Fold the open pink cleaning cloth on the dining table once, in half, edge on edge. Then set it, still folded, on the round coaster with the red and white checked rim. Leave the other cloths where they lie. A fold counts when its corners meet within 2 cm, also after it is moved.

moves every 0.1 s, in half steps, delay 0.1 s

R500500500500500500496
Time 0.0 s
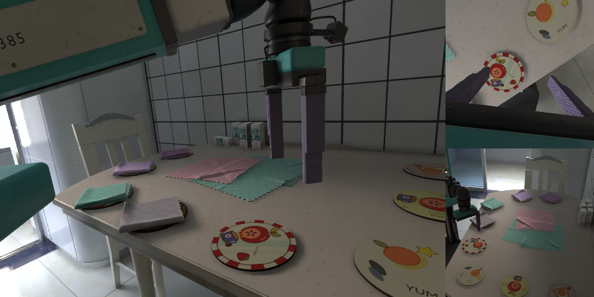C512 R525532348500600500513500401128e501468343

R496502516500502500500
R489506543500504500490
R480510576500508500500
R472514601500512500493
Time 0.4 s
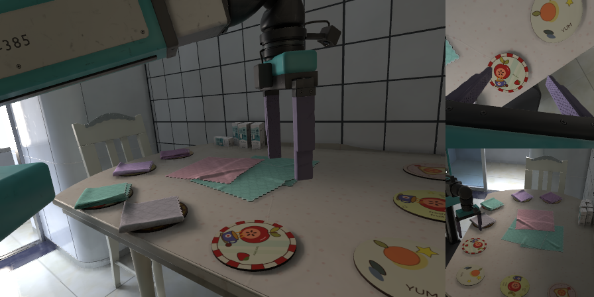C512 R523533356500600500510500401118e499468350

R468516617500514500500
R466518624502514499493
R465518628502514499500
R463518629502516501493
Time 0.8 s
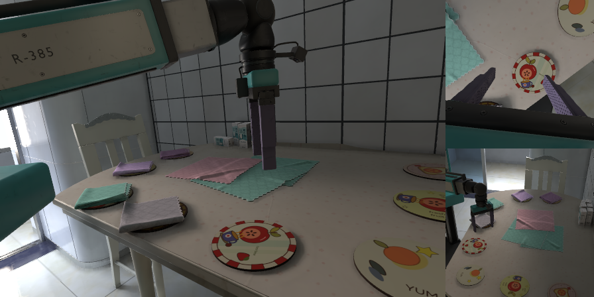C512 R516537381500600499500499400104e493472371

R463518629502516501500
R465518628502514501493
R465516628502514499500
R466518630502514499493
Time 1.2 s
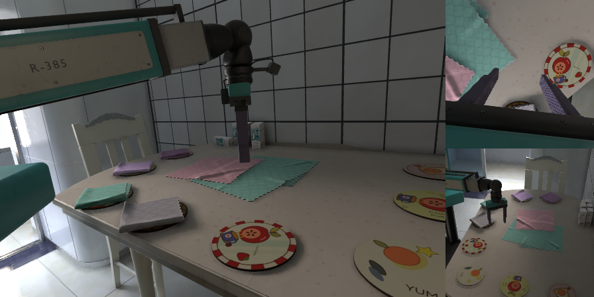C512 R508541408500600499489499401090e488474394

R466518630502514501500
R465518628502516501493
R465518628502516499500
R465518628502514499493
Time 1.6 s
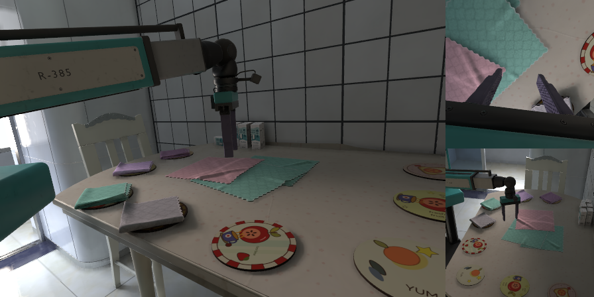C512 R501545435500600499478499403076e483478418

R465518628502514501500
R465516628502514501493
R465518628500514500500
R465518628500516500493
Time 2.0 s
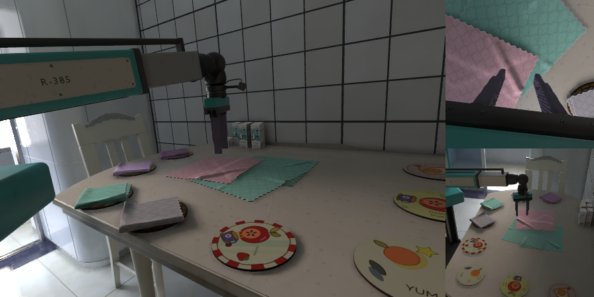C512 R493548462500600499468499405062e478481443

R465518628502516501500
R465516628502514501493
R465518628502514499500
R465518628502514499494
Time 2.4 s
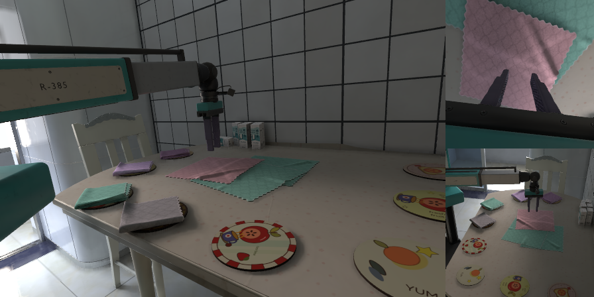C512 R486552489500600499457499410048e473484468

R464520626502514499500
R466524626502514501497
R468536617502512501500
R472552599502508499500
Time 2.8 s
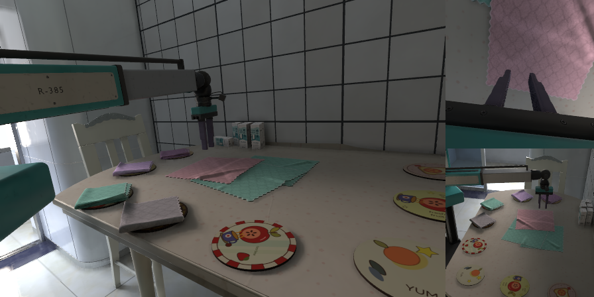C512 R479557512500600499449499414039e469487487

R479556572502504499500
R487550549
R495534526
hold
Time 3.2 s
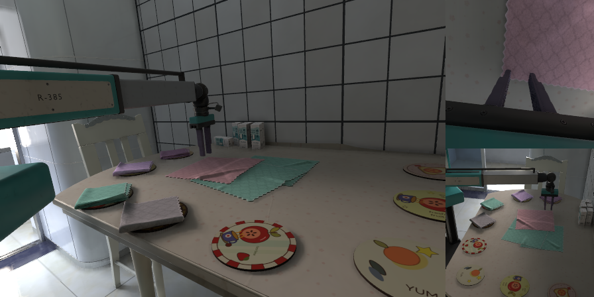C512 R475568527500600500447500415039e465498504

hold
R499498498500502500500
hold
R500500500500500500500
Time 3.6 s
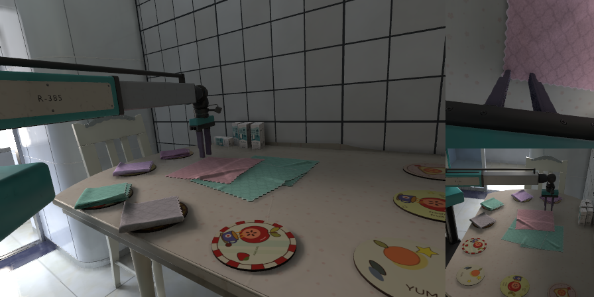C512 R475569527500600500446500416039e465498504

R500502500
R501516502
R501528502
R501526502
R500514500
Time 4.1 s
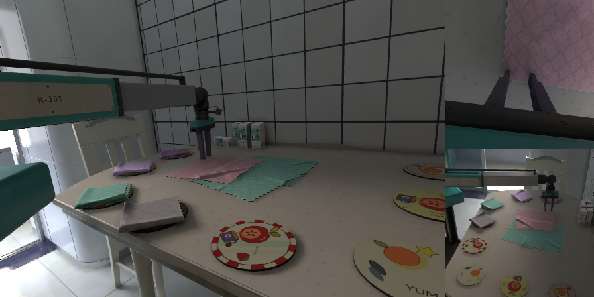C512 R475572527500600500447500415039e465501504

R500510500
hold
hold
R500508500500498500490
R498508499
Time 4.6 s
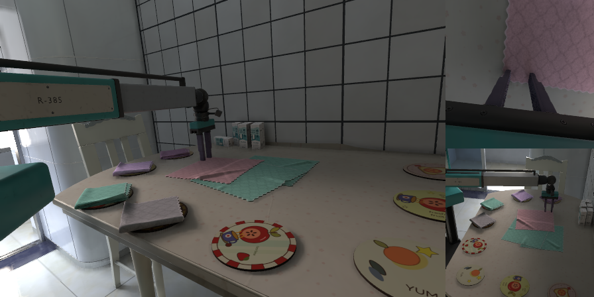C512 R475572527500600500447500415039e465501504

R497506497500500500490
R496506493
R495506489498500501490
R492506488498500501490
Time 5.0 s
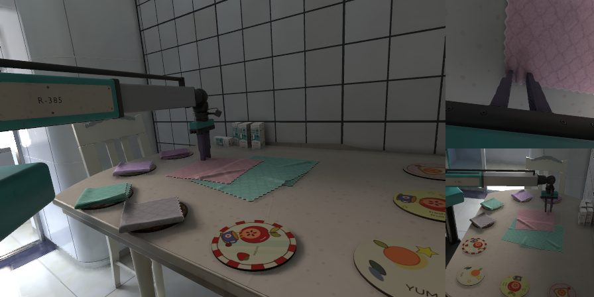C512 R474572526500600500447500415029e465501503

R490506488498500501490
R487506491500500500490
R482506497500500500491
R474506505498500501491
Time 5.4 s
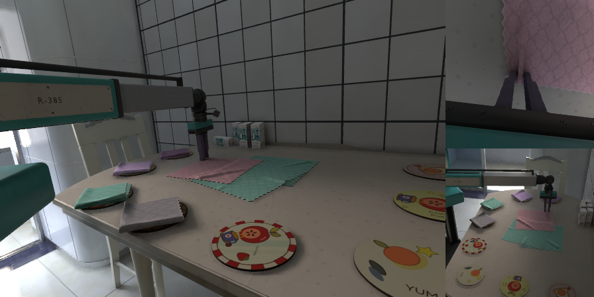C512 R472572525501600500447501415019e462501501

R468506513498500501491
R469506515501500502495
R473506514501500502495
R482506509
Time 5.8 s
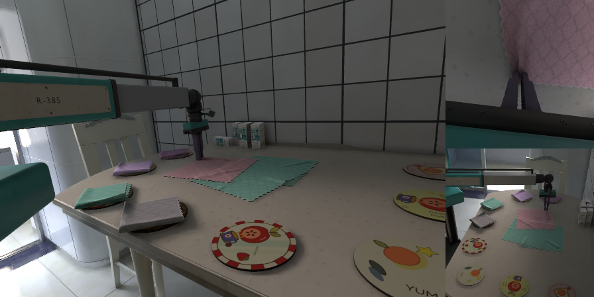C512 R467572527500600500447500415007e457501504

hold
hold
hold
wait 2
R496482495504500499500
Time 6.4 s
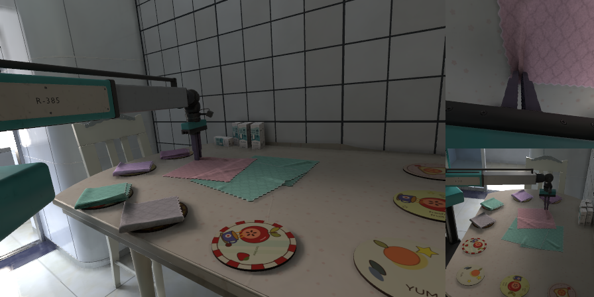C512 R466572528500600500447500415007e457501504

R490462486508500498500
R484440471511500495500
R478430458514500492500
R470440446518500489500
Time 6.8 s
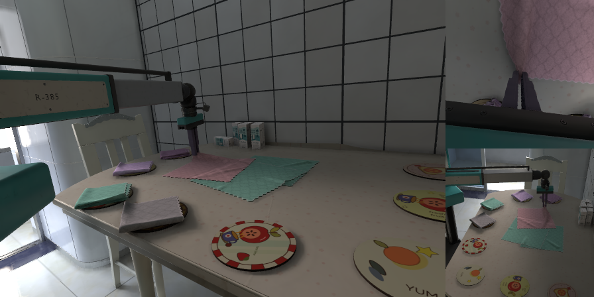C512 R463561522504600508447509415007e451492494

R466458439518498489500
R465474435518498489500
R465488435518500489500
R463500435518500489500
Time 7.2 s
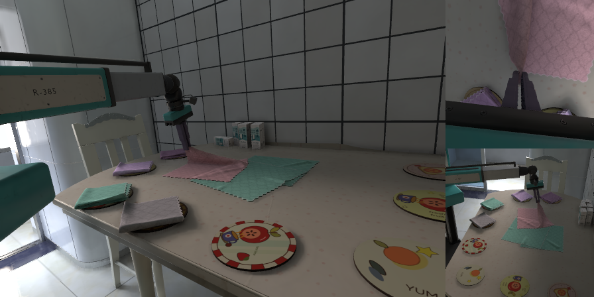C512 R456555509512597521449524417007e439488471

R463514435518500489500
R466528437518500489500
R469540442518498489500
R473548449516498489500
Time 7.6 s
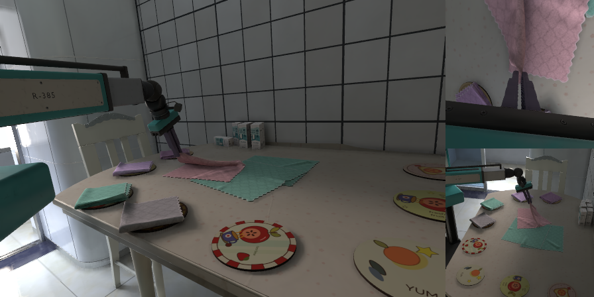C512 R448560496520592534452539421007e427495448

R479548462512500492500
R487540475509500495500
R493524490
hold
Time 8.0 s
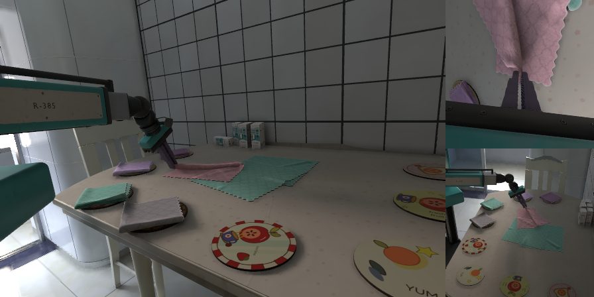C512 R445568490524588540455547424007e421504438

R500500500
hold
hold
R500500500500500500523
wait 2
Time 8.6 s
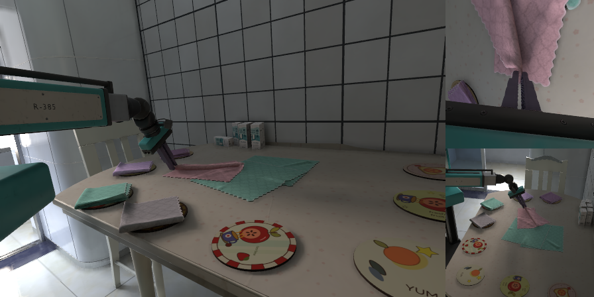C512 R445568490524588540455547424007e421504438

hold
hold
hold
R499494496
R492478486498500501500
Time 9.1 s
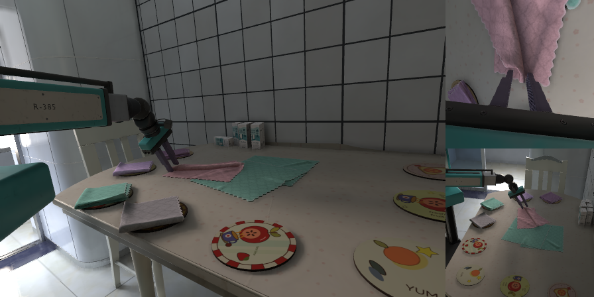C512 R445568490524588540455547424030e421504438

R488462480491500505506
R495454489477500515500
R507456502468500519509
R522464511468502519500
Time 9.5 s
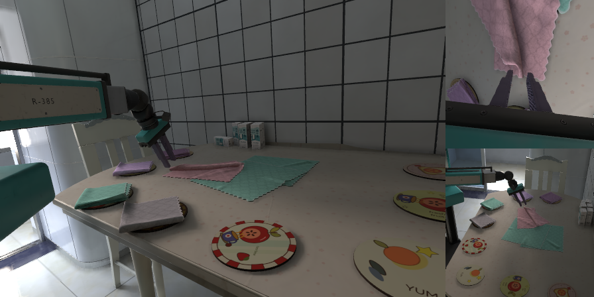C512 R444561487518594531452535420039e425493444

R539476512475506515500
R566488519484510511500
R592498524488512508500
R607502528490514509500
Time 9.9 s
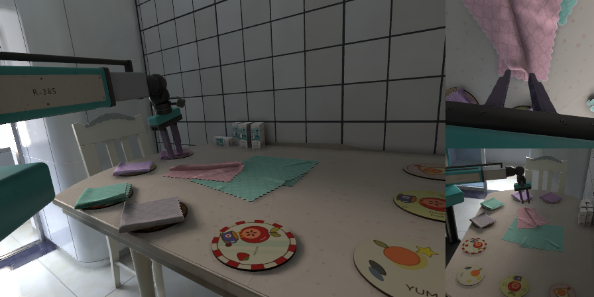C512 R454556491509599514445517418039e442488459

R614502531490516509500
R616504530491516507500
R614504531491516507500
R612508529491516507500
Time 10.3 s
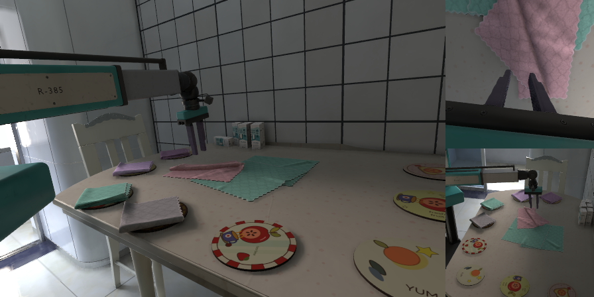C512 R478557497504600506436508424039e467488472

R605518527491514507500
R587540522493510504500
R565554517496506501500
R540552510
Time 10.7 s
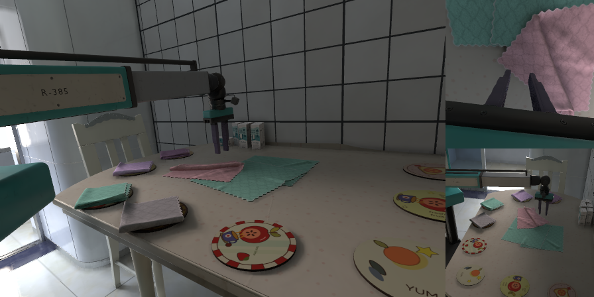C512 R498563502500600500429500430039e486494481

R522538504
hold
R502504501
hold
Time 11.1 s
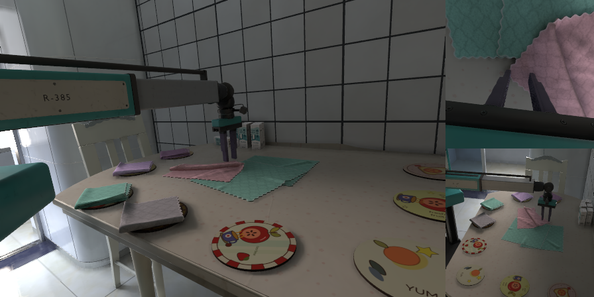C512 R502569503500600500428500430039e489498482

hold
R498504501
R498514501
R498522501
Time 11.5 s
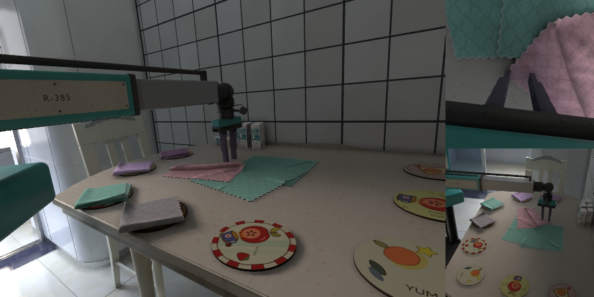C512 R502570503500600500428500430039e488499482

R500518500
R500510500
hold
R500506500498502501490
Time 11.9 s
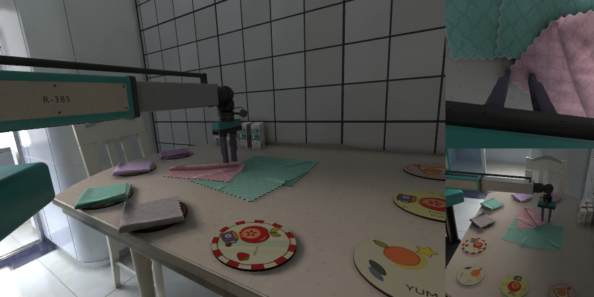C512 R502572503500600500428500430039e488501482

R498506499498502501490
R495506497500500500490
R494506493500500500490
R492506492500500500490
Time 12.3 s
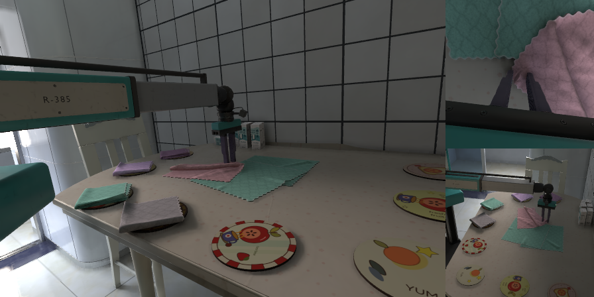C512 R501572503500600500428500431029e488501482

R489506491500500500490
R489506491501500502490
R492506492501500502490
R493506491500500500491
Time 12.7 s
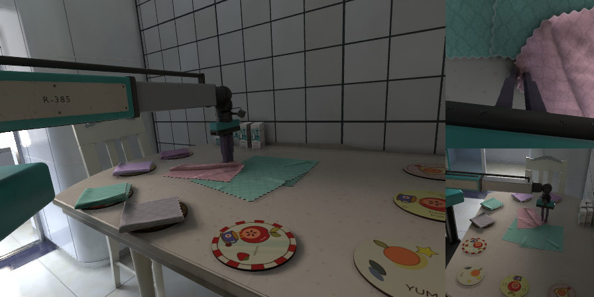C512 R500572501500600500428500430010e486501480

R495506495500500500495
hold
hold
R498506499498500501500
R499494498500496500500
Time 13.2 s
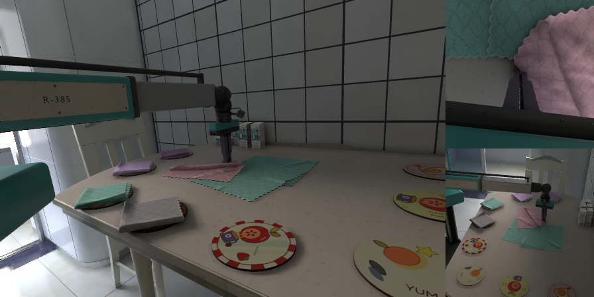C512 R499572501500600501428501430004e486501479

R497474490502486501490
R496452478509474502500
R495434460513462503500
R493430444518454503500
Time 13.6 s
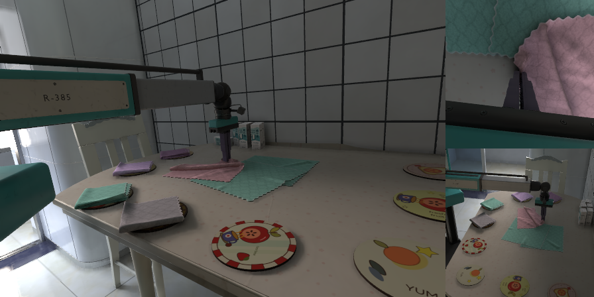C512 R498566498499600504438503422003e485493471

R490440426521450502500
R487458416525450501500
R488478412527450499500
R489496414528450496500
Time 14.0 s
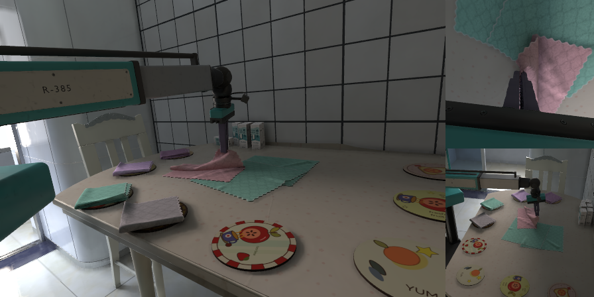C512 R496554482494598520469517407003e485487445

R487514416527450493500
R488530420526452491500
R490542428526452491500
R492546440524456489500
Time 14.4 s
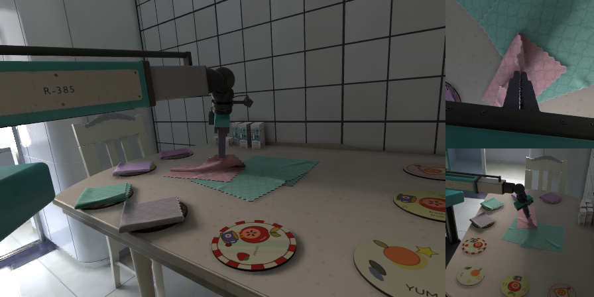C512 R494558465489593536504537407003e484495419

R495542458518464489500
R497532474510476493500
R499516488505488496500
hold
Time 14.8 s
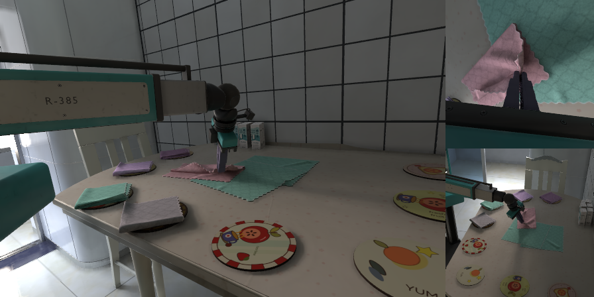C512 R493566457485589544526547415003e484502409

hold
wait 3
R500500500500500500527
hold
hold
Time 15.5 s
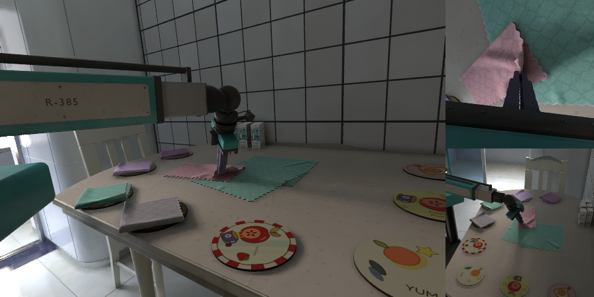C512 R493566457485588544526547416003e484502409

hold
hold
hold
R502500493498500499500
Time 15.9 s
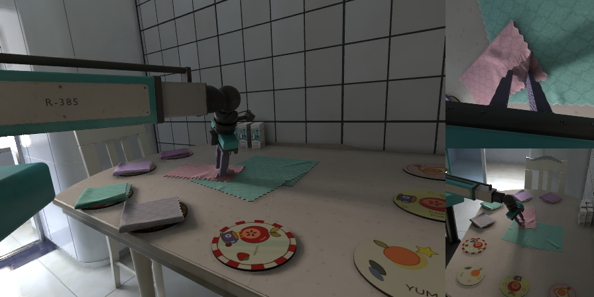C512 R493566457485588544527547416030e484502409

R509500473493500498500
R514498455488500495500
R517494448486500494500
R513482457484500494507
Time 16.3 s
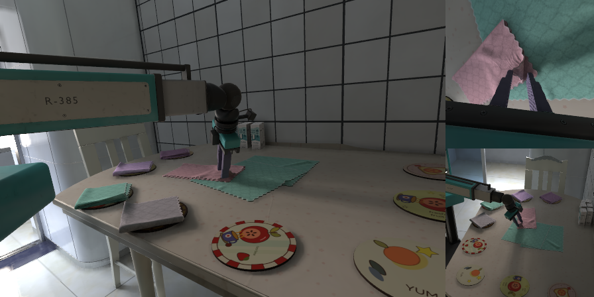C512 R495566449488592538528540413030e484500406

R507458473482500495500
R496446495482496495510
R482454517483488492500
R463472539487478491500
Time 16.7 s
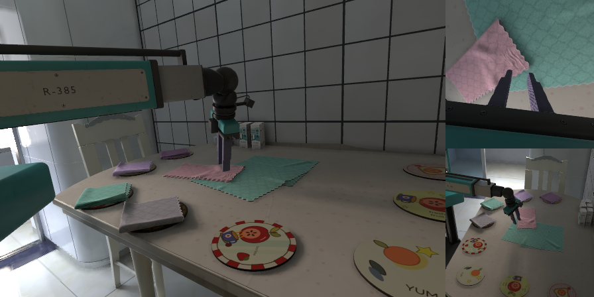C512 R494557447491596526533527410040e482490411

R442488562487468491500
R428498576487462491500
R422502586487458491500
R419502589487456491500
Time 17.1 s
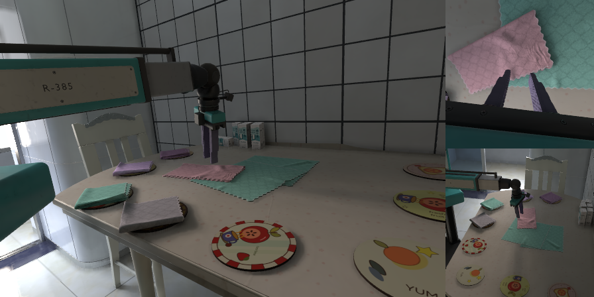C512 R480555462493599515557516419040e470487431

R417500589489456491500
R416502588489456491500
R420508585489458491500
R428522578489464491500
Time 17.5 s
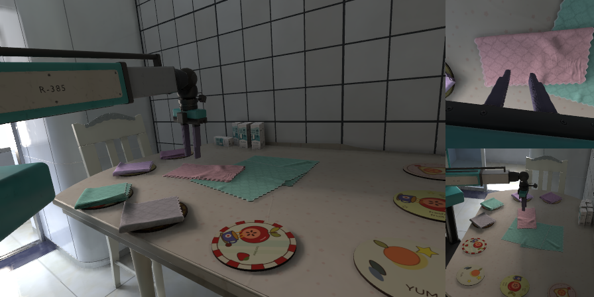C512 R463556480497600504580505440040e454487455

R440544562492474494500
R456556543495484497500
R473556524
R487540512
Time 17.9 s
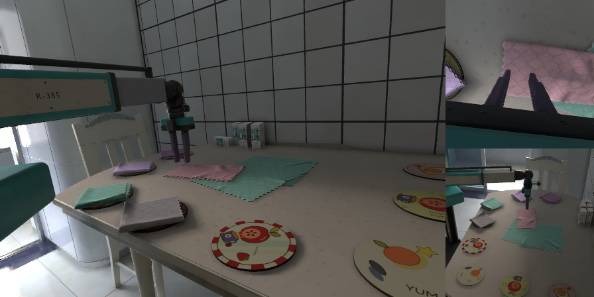C512 R453566490501600499587499452040e444496467

R493520504
hold
R500500500
hold
hold
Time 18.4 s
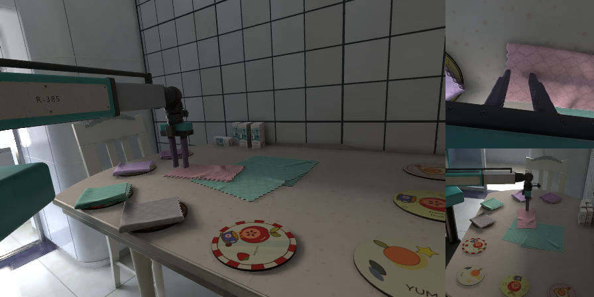C512 R452569491500600499587499451040e443498468

R500508500
R499518498502498501500
R499520498
R500512500
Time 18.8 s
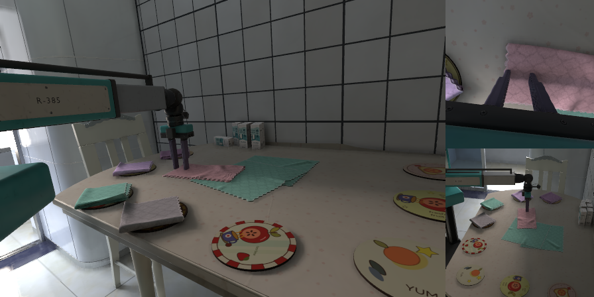C512 R452572490500600500588501452040e444500467

R498506501
R500506500500500500490
hold
R502504499500500500490
R505504496
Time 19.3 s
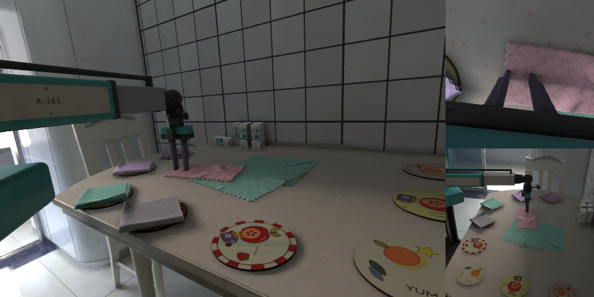C512 R452572491500600501588500452039e444501467

R509504495500500500490
R512504492500500500490
R513504494500500500490
R513504494500502500490
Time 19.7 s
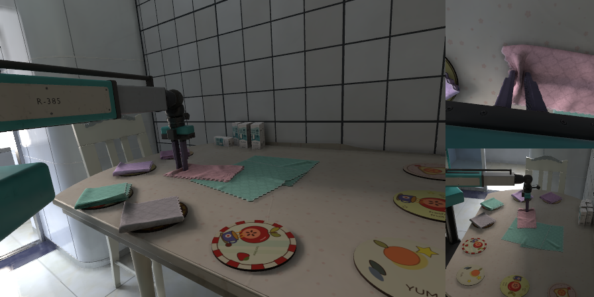C512 R454572489500600501588500452013e445500465

R511504495500502500494
R509504495498500501495
R507506496
hold
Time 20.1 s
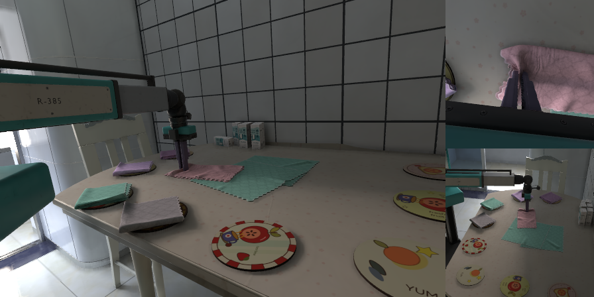C512 R455572489499600501588501452008e447501465

hold
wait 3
R505502496
R505492496e499492496
R504476499e499474498
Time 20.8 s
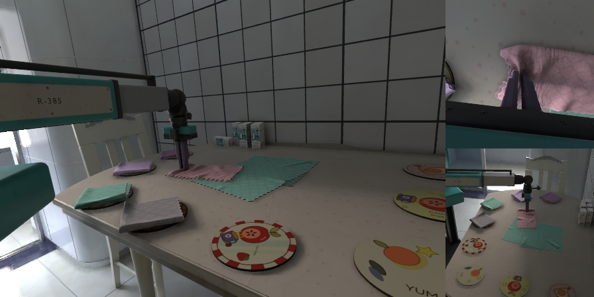C512 R456571489499600500588501452008e447500465

R502458499e500458500
R500446500e498448499
R500442500e498444499
R500446500e499446498
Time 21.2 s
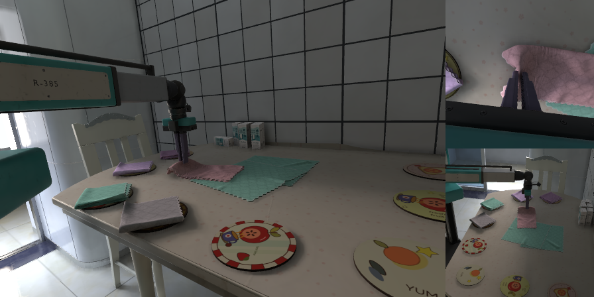C512 R456561489500600500588500452008e447489465

R500452500e499452498
R500454500e499454498
R500460500e499460498
R500474500e499474496
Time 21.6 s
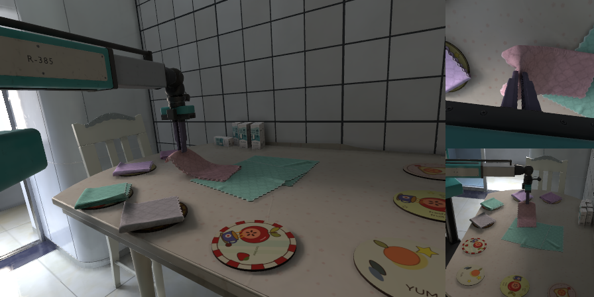C512 R456551489500600500588500452008e447480465

R500490500
hold
hold
hold
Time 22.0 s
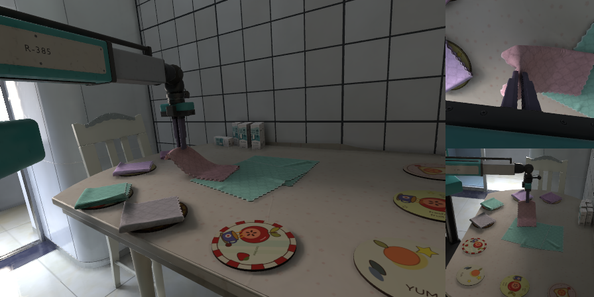C512 R456550489500600500588500452008e447478465

hold
hold
R508480485
R515460471
R523440454
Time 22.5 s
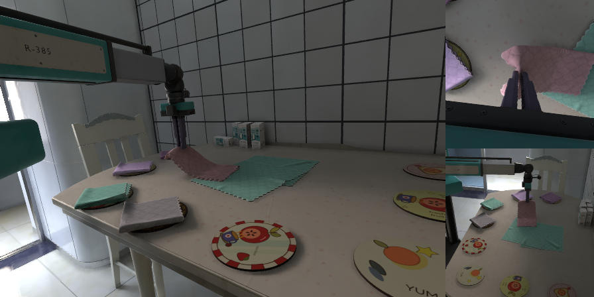C512 R457547487500600500588500452008e448475462

R528426444
R534414437
R535410432
R536410428
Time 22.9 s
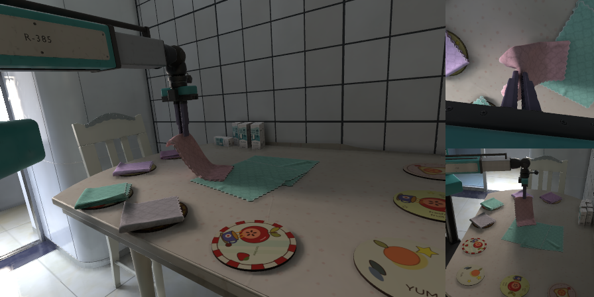C512 R463531475499600501588501452008e453460450

R537414425
R543424417500502500500
R547436408500504500500
R551454399498504499500
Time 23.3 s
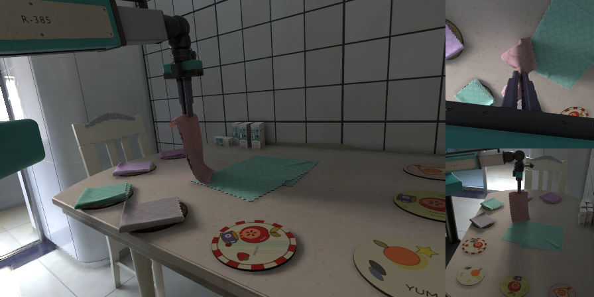C512 R472514458499600501587501451008e460447434

R555470393498504499500
R559486390498506501500
R560494388500508500500
R561500383499508498500
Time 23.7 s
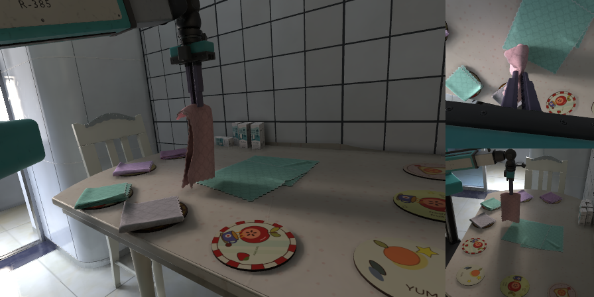C512 R483508436499600501585501448008e469444414

R561500383498508499500
R561500383498506499500
R562500385498506499500
R560500386498508499500
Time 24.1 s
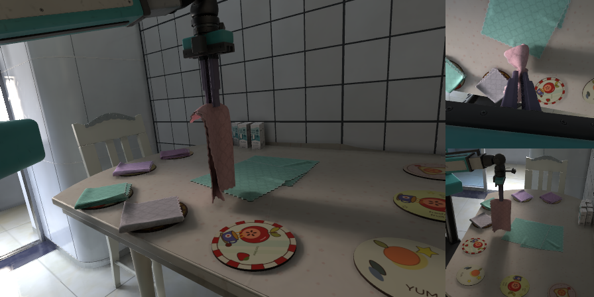C512 R496508411500600501583501444008e478444393

R562500385498508501500
R562500385500508500500
R561500383499508498500
R559500384498506499500
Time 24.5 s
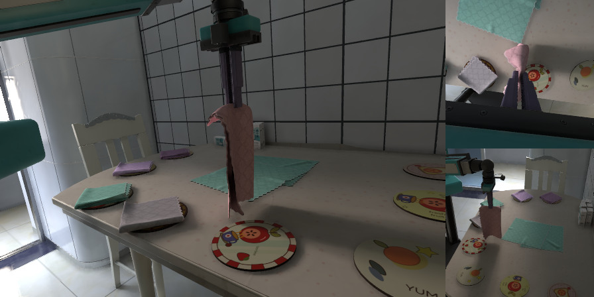C512 R509508387499600502579502439008e489444372

R562500385498506499500
R562500385498508499500
R562500385498508499500
R560500386498506499500
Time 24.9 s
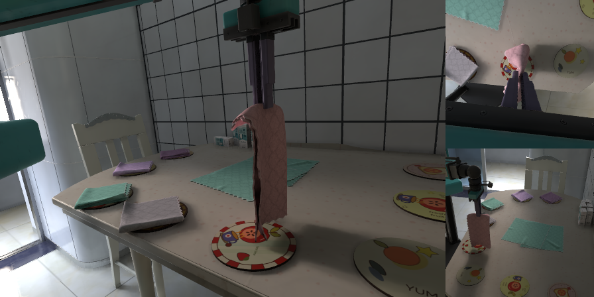C512 R521508363500600501576501435008e500444353

R558500388498506499500
R553500400498506499500
R547500414498506501500
R536500434
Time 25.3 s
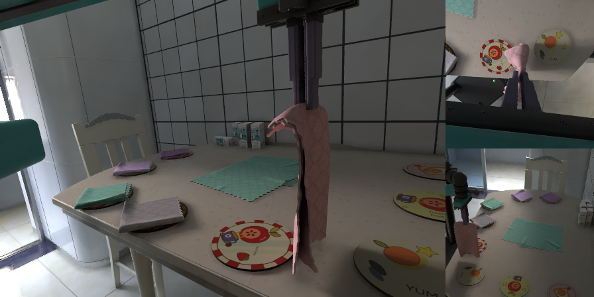C512 R533509341500600501573501432008e510444335

R525500454499504498500
R512500476499502498500
hold
hold
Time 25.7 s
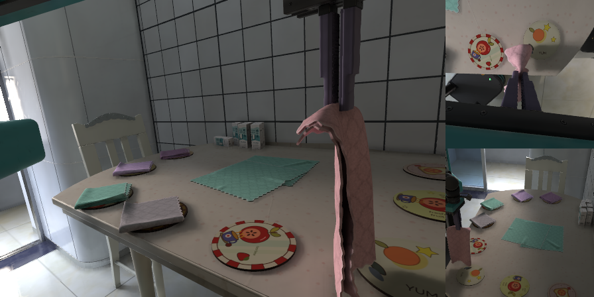C512 R538509332500600501572501431008e513444330

hold
hold
hold
hold
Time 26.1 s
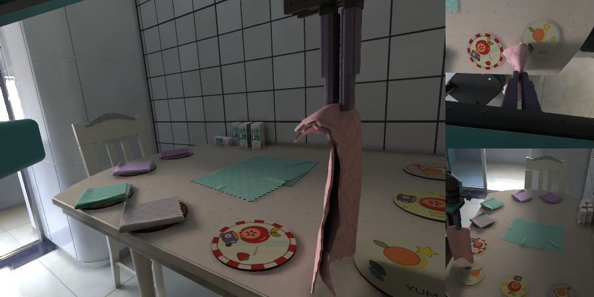C512 R537509332500600500572500431008e513444330

hold
R486518510
R472538520
R461552532501500504500
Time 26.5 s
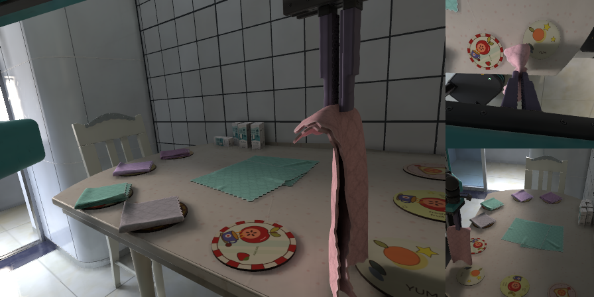C512 R536511334500600500572500431008e510447332

R454556538507500509500
R450560545512500513500
R445562548517500516500
R444562553520500519500
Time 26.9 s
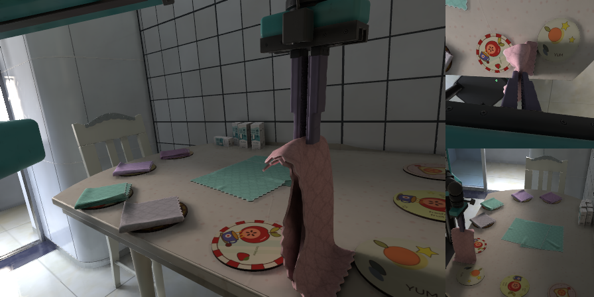C512 R526523342493600506572509431008e505458335

R444562553520500521500
R447562554520500521500
R445562555520500521500
R444562553520500521500
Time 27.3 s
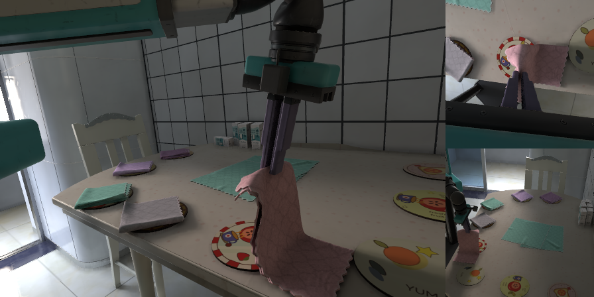C512 R514537353479596520569529434008e504472336

R444562553520500521500
R445562555522500521500
R445562555522500521500
R446560552520500521500
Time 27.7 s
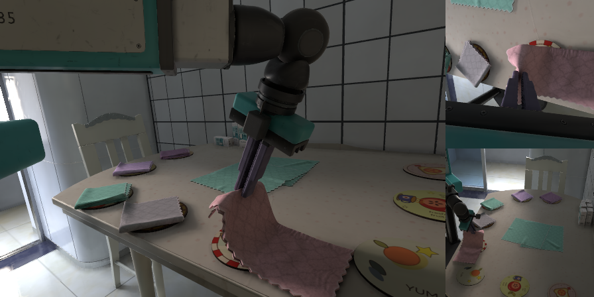C512 R502550365465587534563549440007e502488338

R449556549518500520500
R459544540512500513500
R471532529508500508500
R483518515
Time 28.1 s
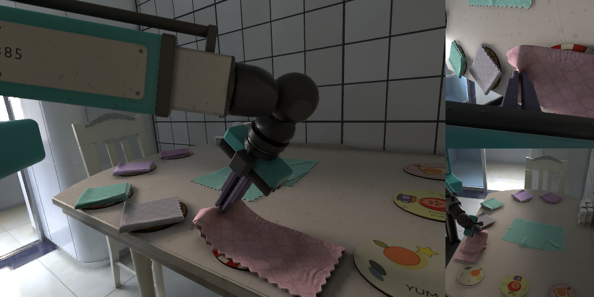C512 R492561374455578543556563446007e500501340

hold
hold
hold
hold
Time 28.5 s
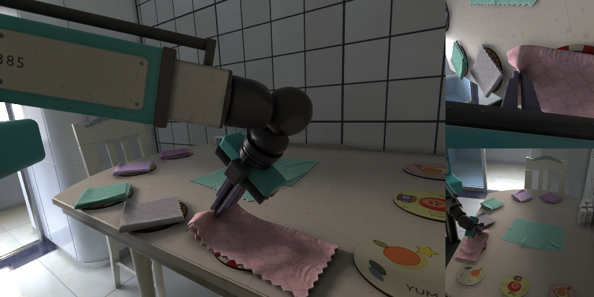C512 R491562375454577544556564447007e499502340

hold
R498498501500500500519
R497496503500500500537
R494492508
R491488511500500500540
R489486511500500500540
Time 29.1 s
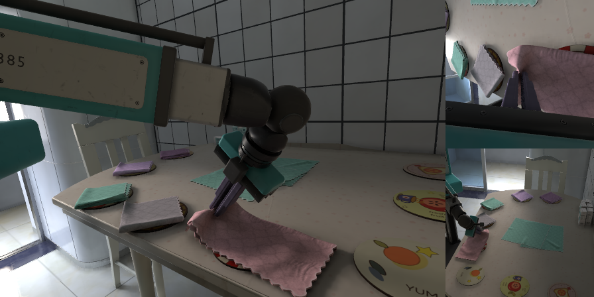C512 R490561377454577544556564447009e498500342

R488486510501500502533
R491490507
R497492503500500500500
R505484496496502495500
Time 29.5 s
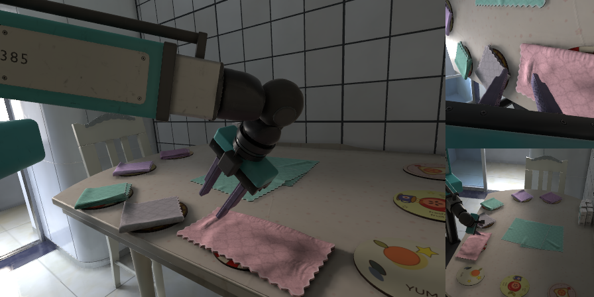C512 R488559378453577544555564447052e497499343

R515474487491502490497
R528462474486500485500
R541458460480500481500
R557472445477500475486
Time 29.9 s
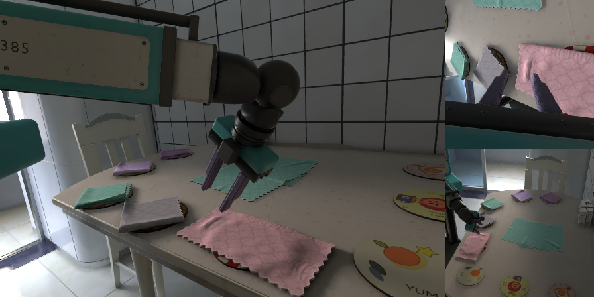C512 R492553374460583538560555442049e496488343

R569494433474500474470
R575512427474500474500
R577518425474500474488
R577522425474500474500
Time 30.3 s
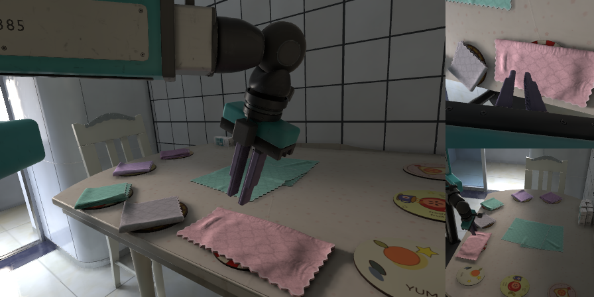C512 R507552360477595522568532434009e498483340

R575528427475500476495
R566542438477500477500
R553552450482500480500
R534550466486500485500
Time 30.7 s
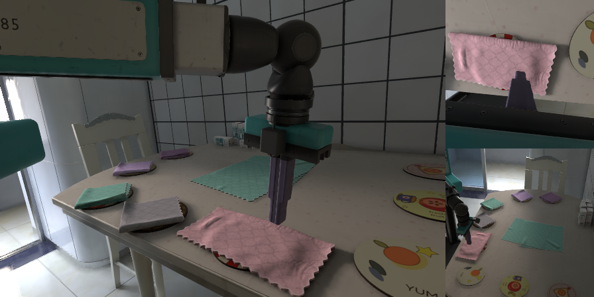C512 R521559346493600506571509430000e501487338

R521540478491500490500
R511522489494500493500
hold
hold
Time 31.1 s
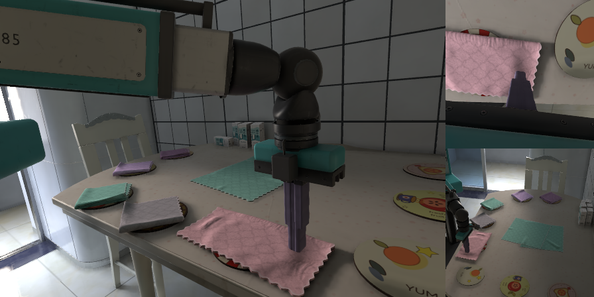C512 R525566342500600500572500430000e501491339

hold
R503514503
R505526505502498499500
R506530507
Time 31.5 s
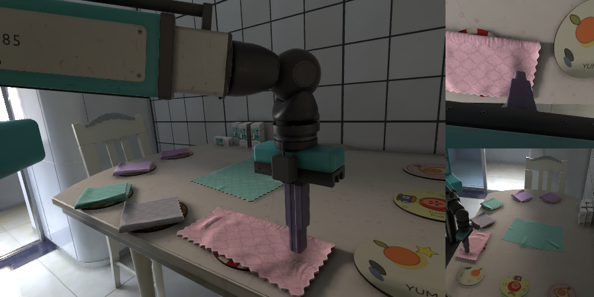C512 R526568342500600500572500430000e502494339

R505526505
R504516501
R506506498
R509504493
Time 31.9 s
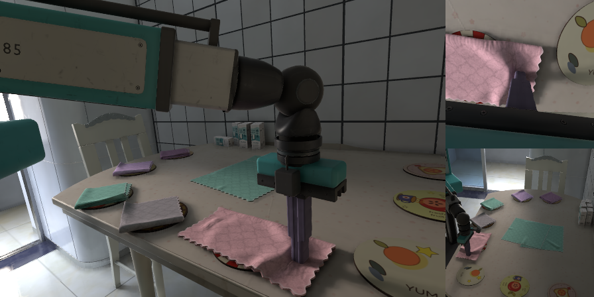C512 R527572343500600501572500431000e503496339

R513502488
R517502485
R517504485
R513502488
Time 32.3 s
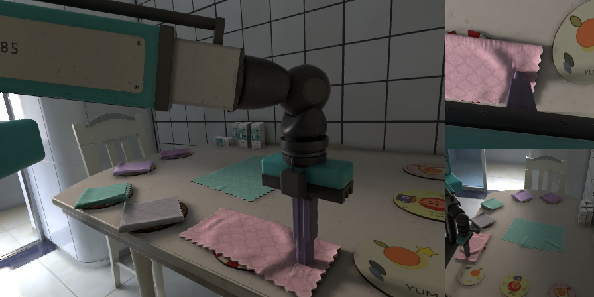C512 R529572341500600501572501431000e505496337

R510502491
hold
hold
hold
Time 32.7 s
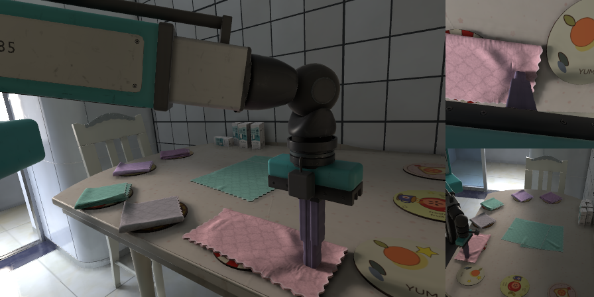C512 R530572340500600501572501431000e506496336

R501478498
R501450498498500501515
R499418498
R499400498500500500530
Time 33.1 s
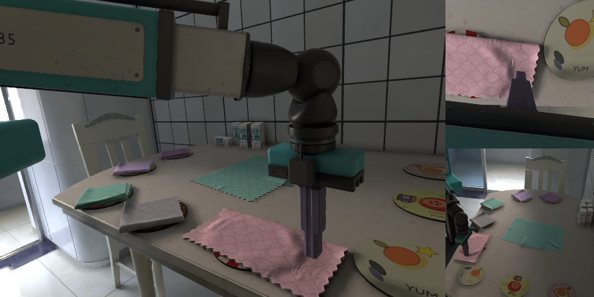C512 R531562339500600500572500431006e506488336

R499394498
R502400499498500501512
R502420499
R500444500
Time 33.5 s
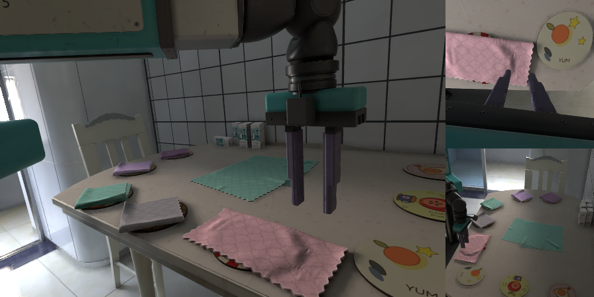C512 R531542339500600499572500431039e506472336

R500470500500500500500
hold
R500498500
hold
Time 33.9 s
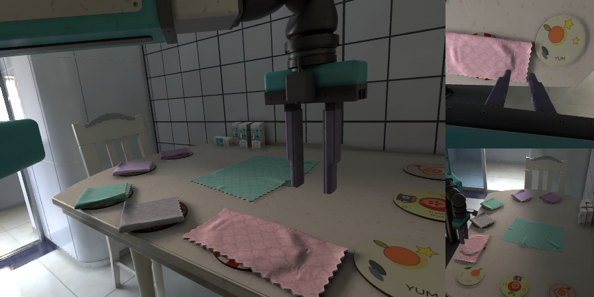C512 R531538339500600499572500431039e506468336

hold
hold
hold
hold
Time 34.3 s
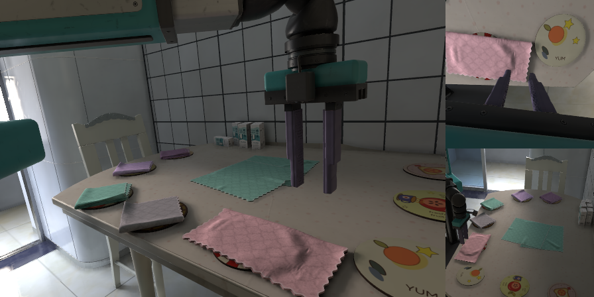C512 R531538339500600499572500431039e506468336

hold
hold
hold
hold
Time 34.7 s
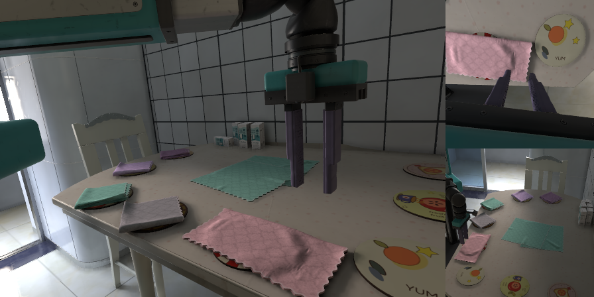C512 R531538339500600499572500431039e506468336

done
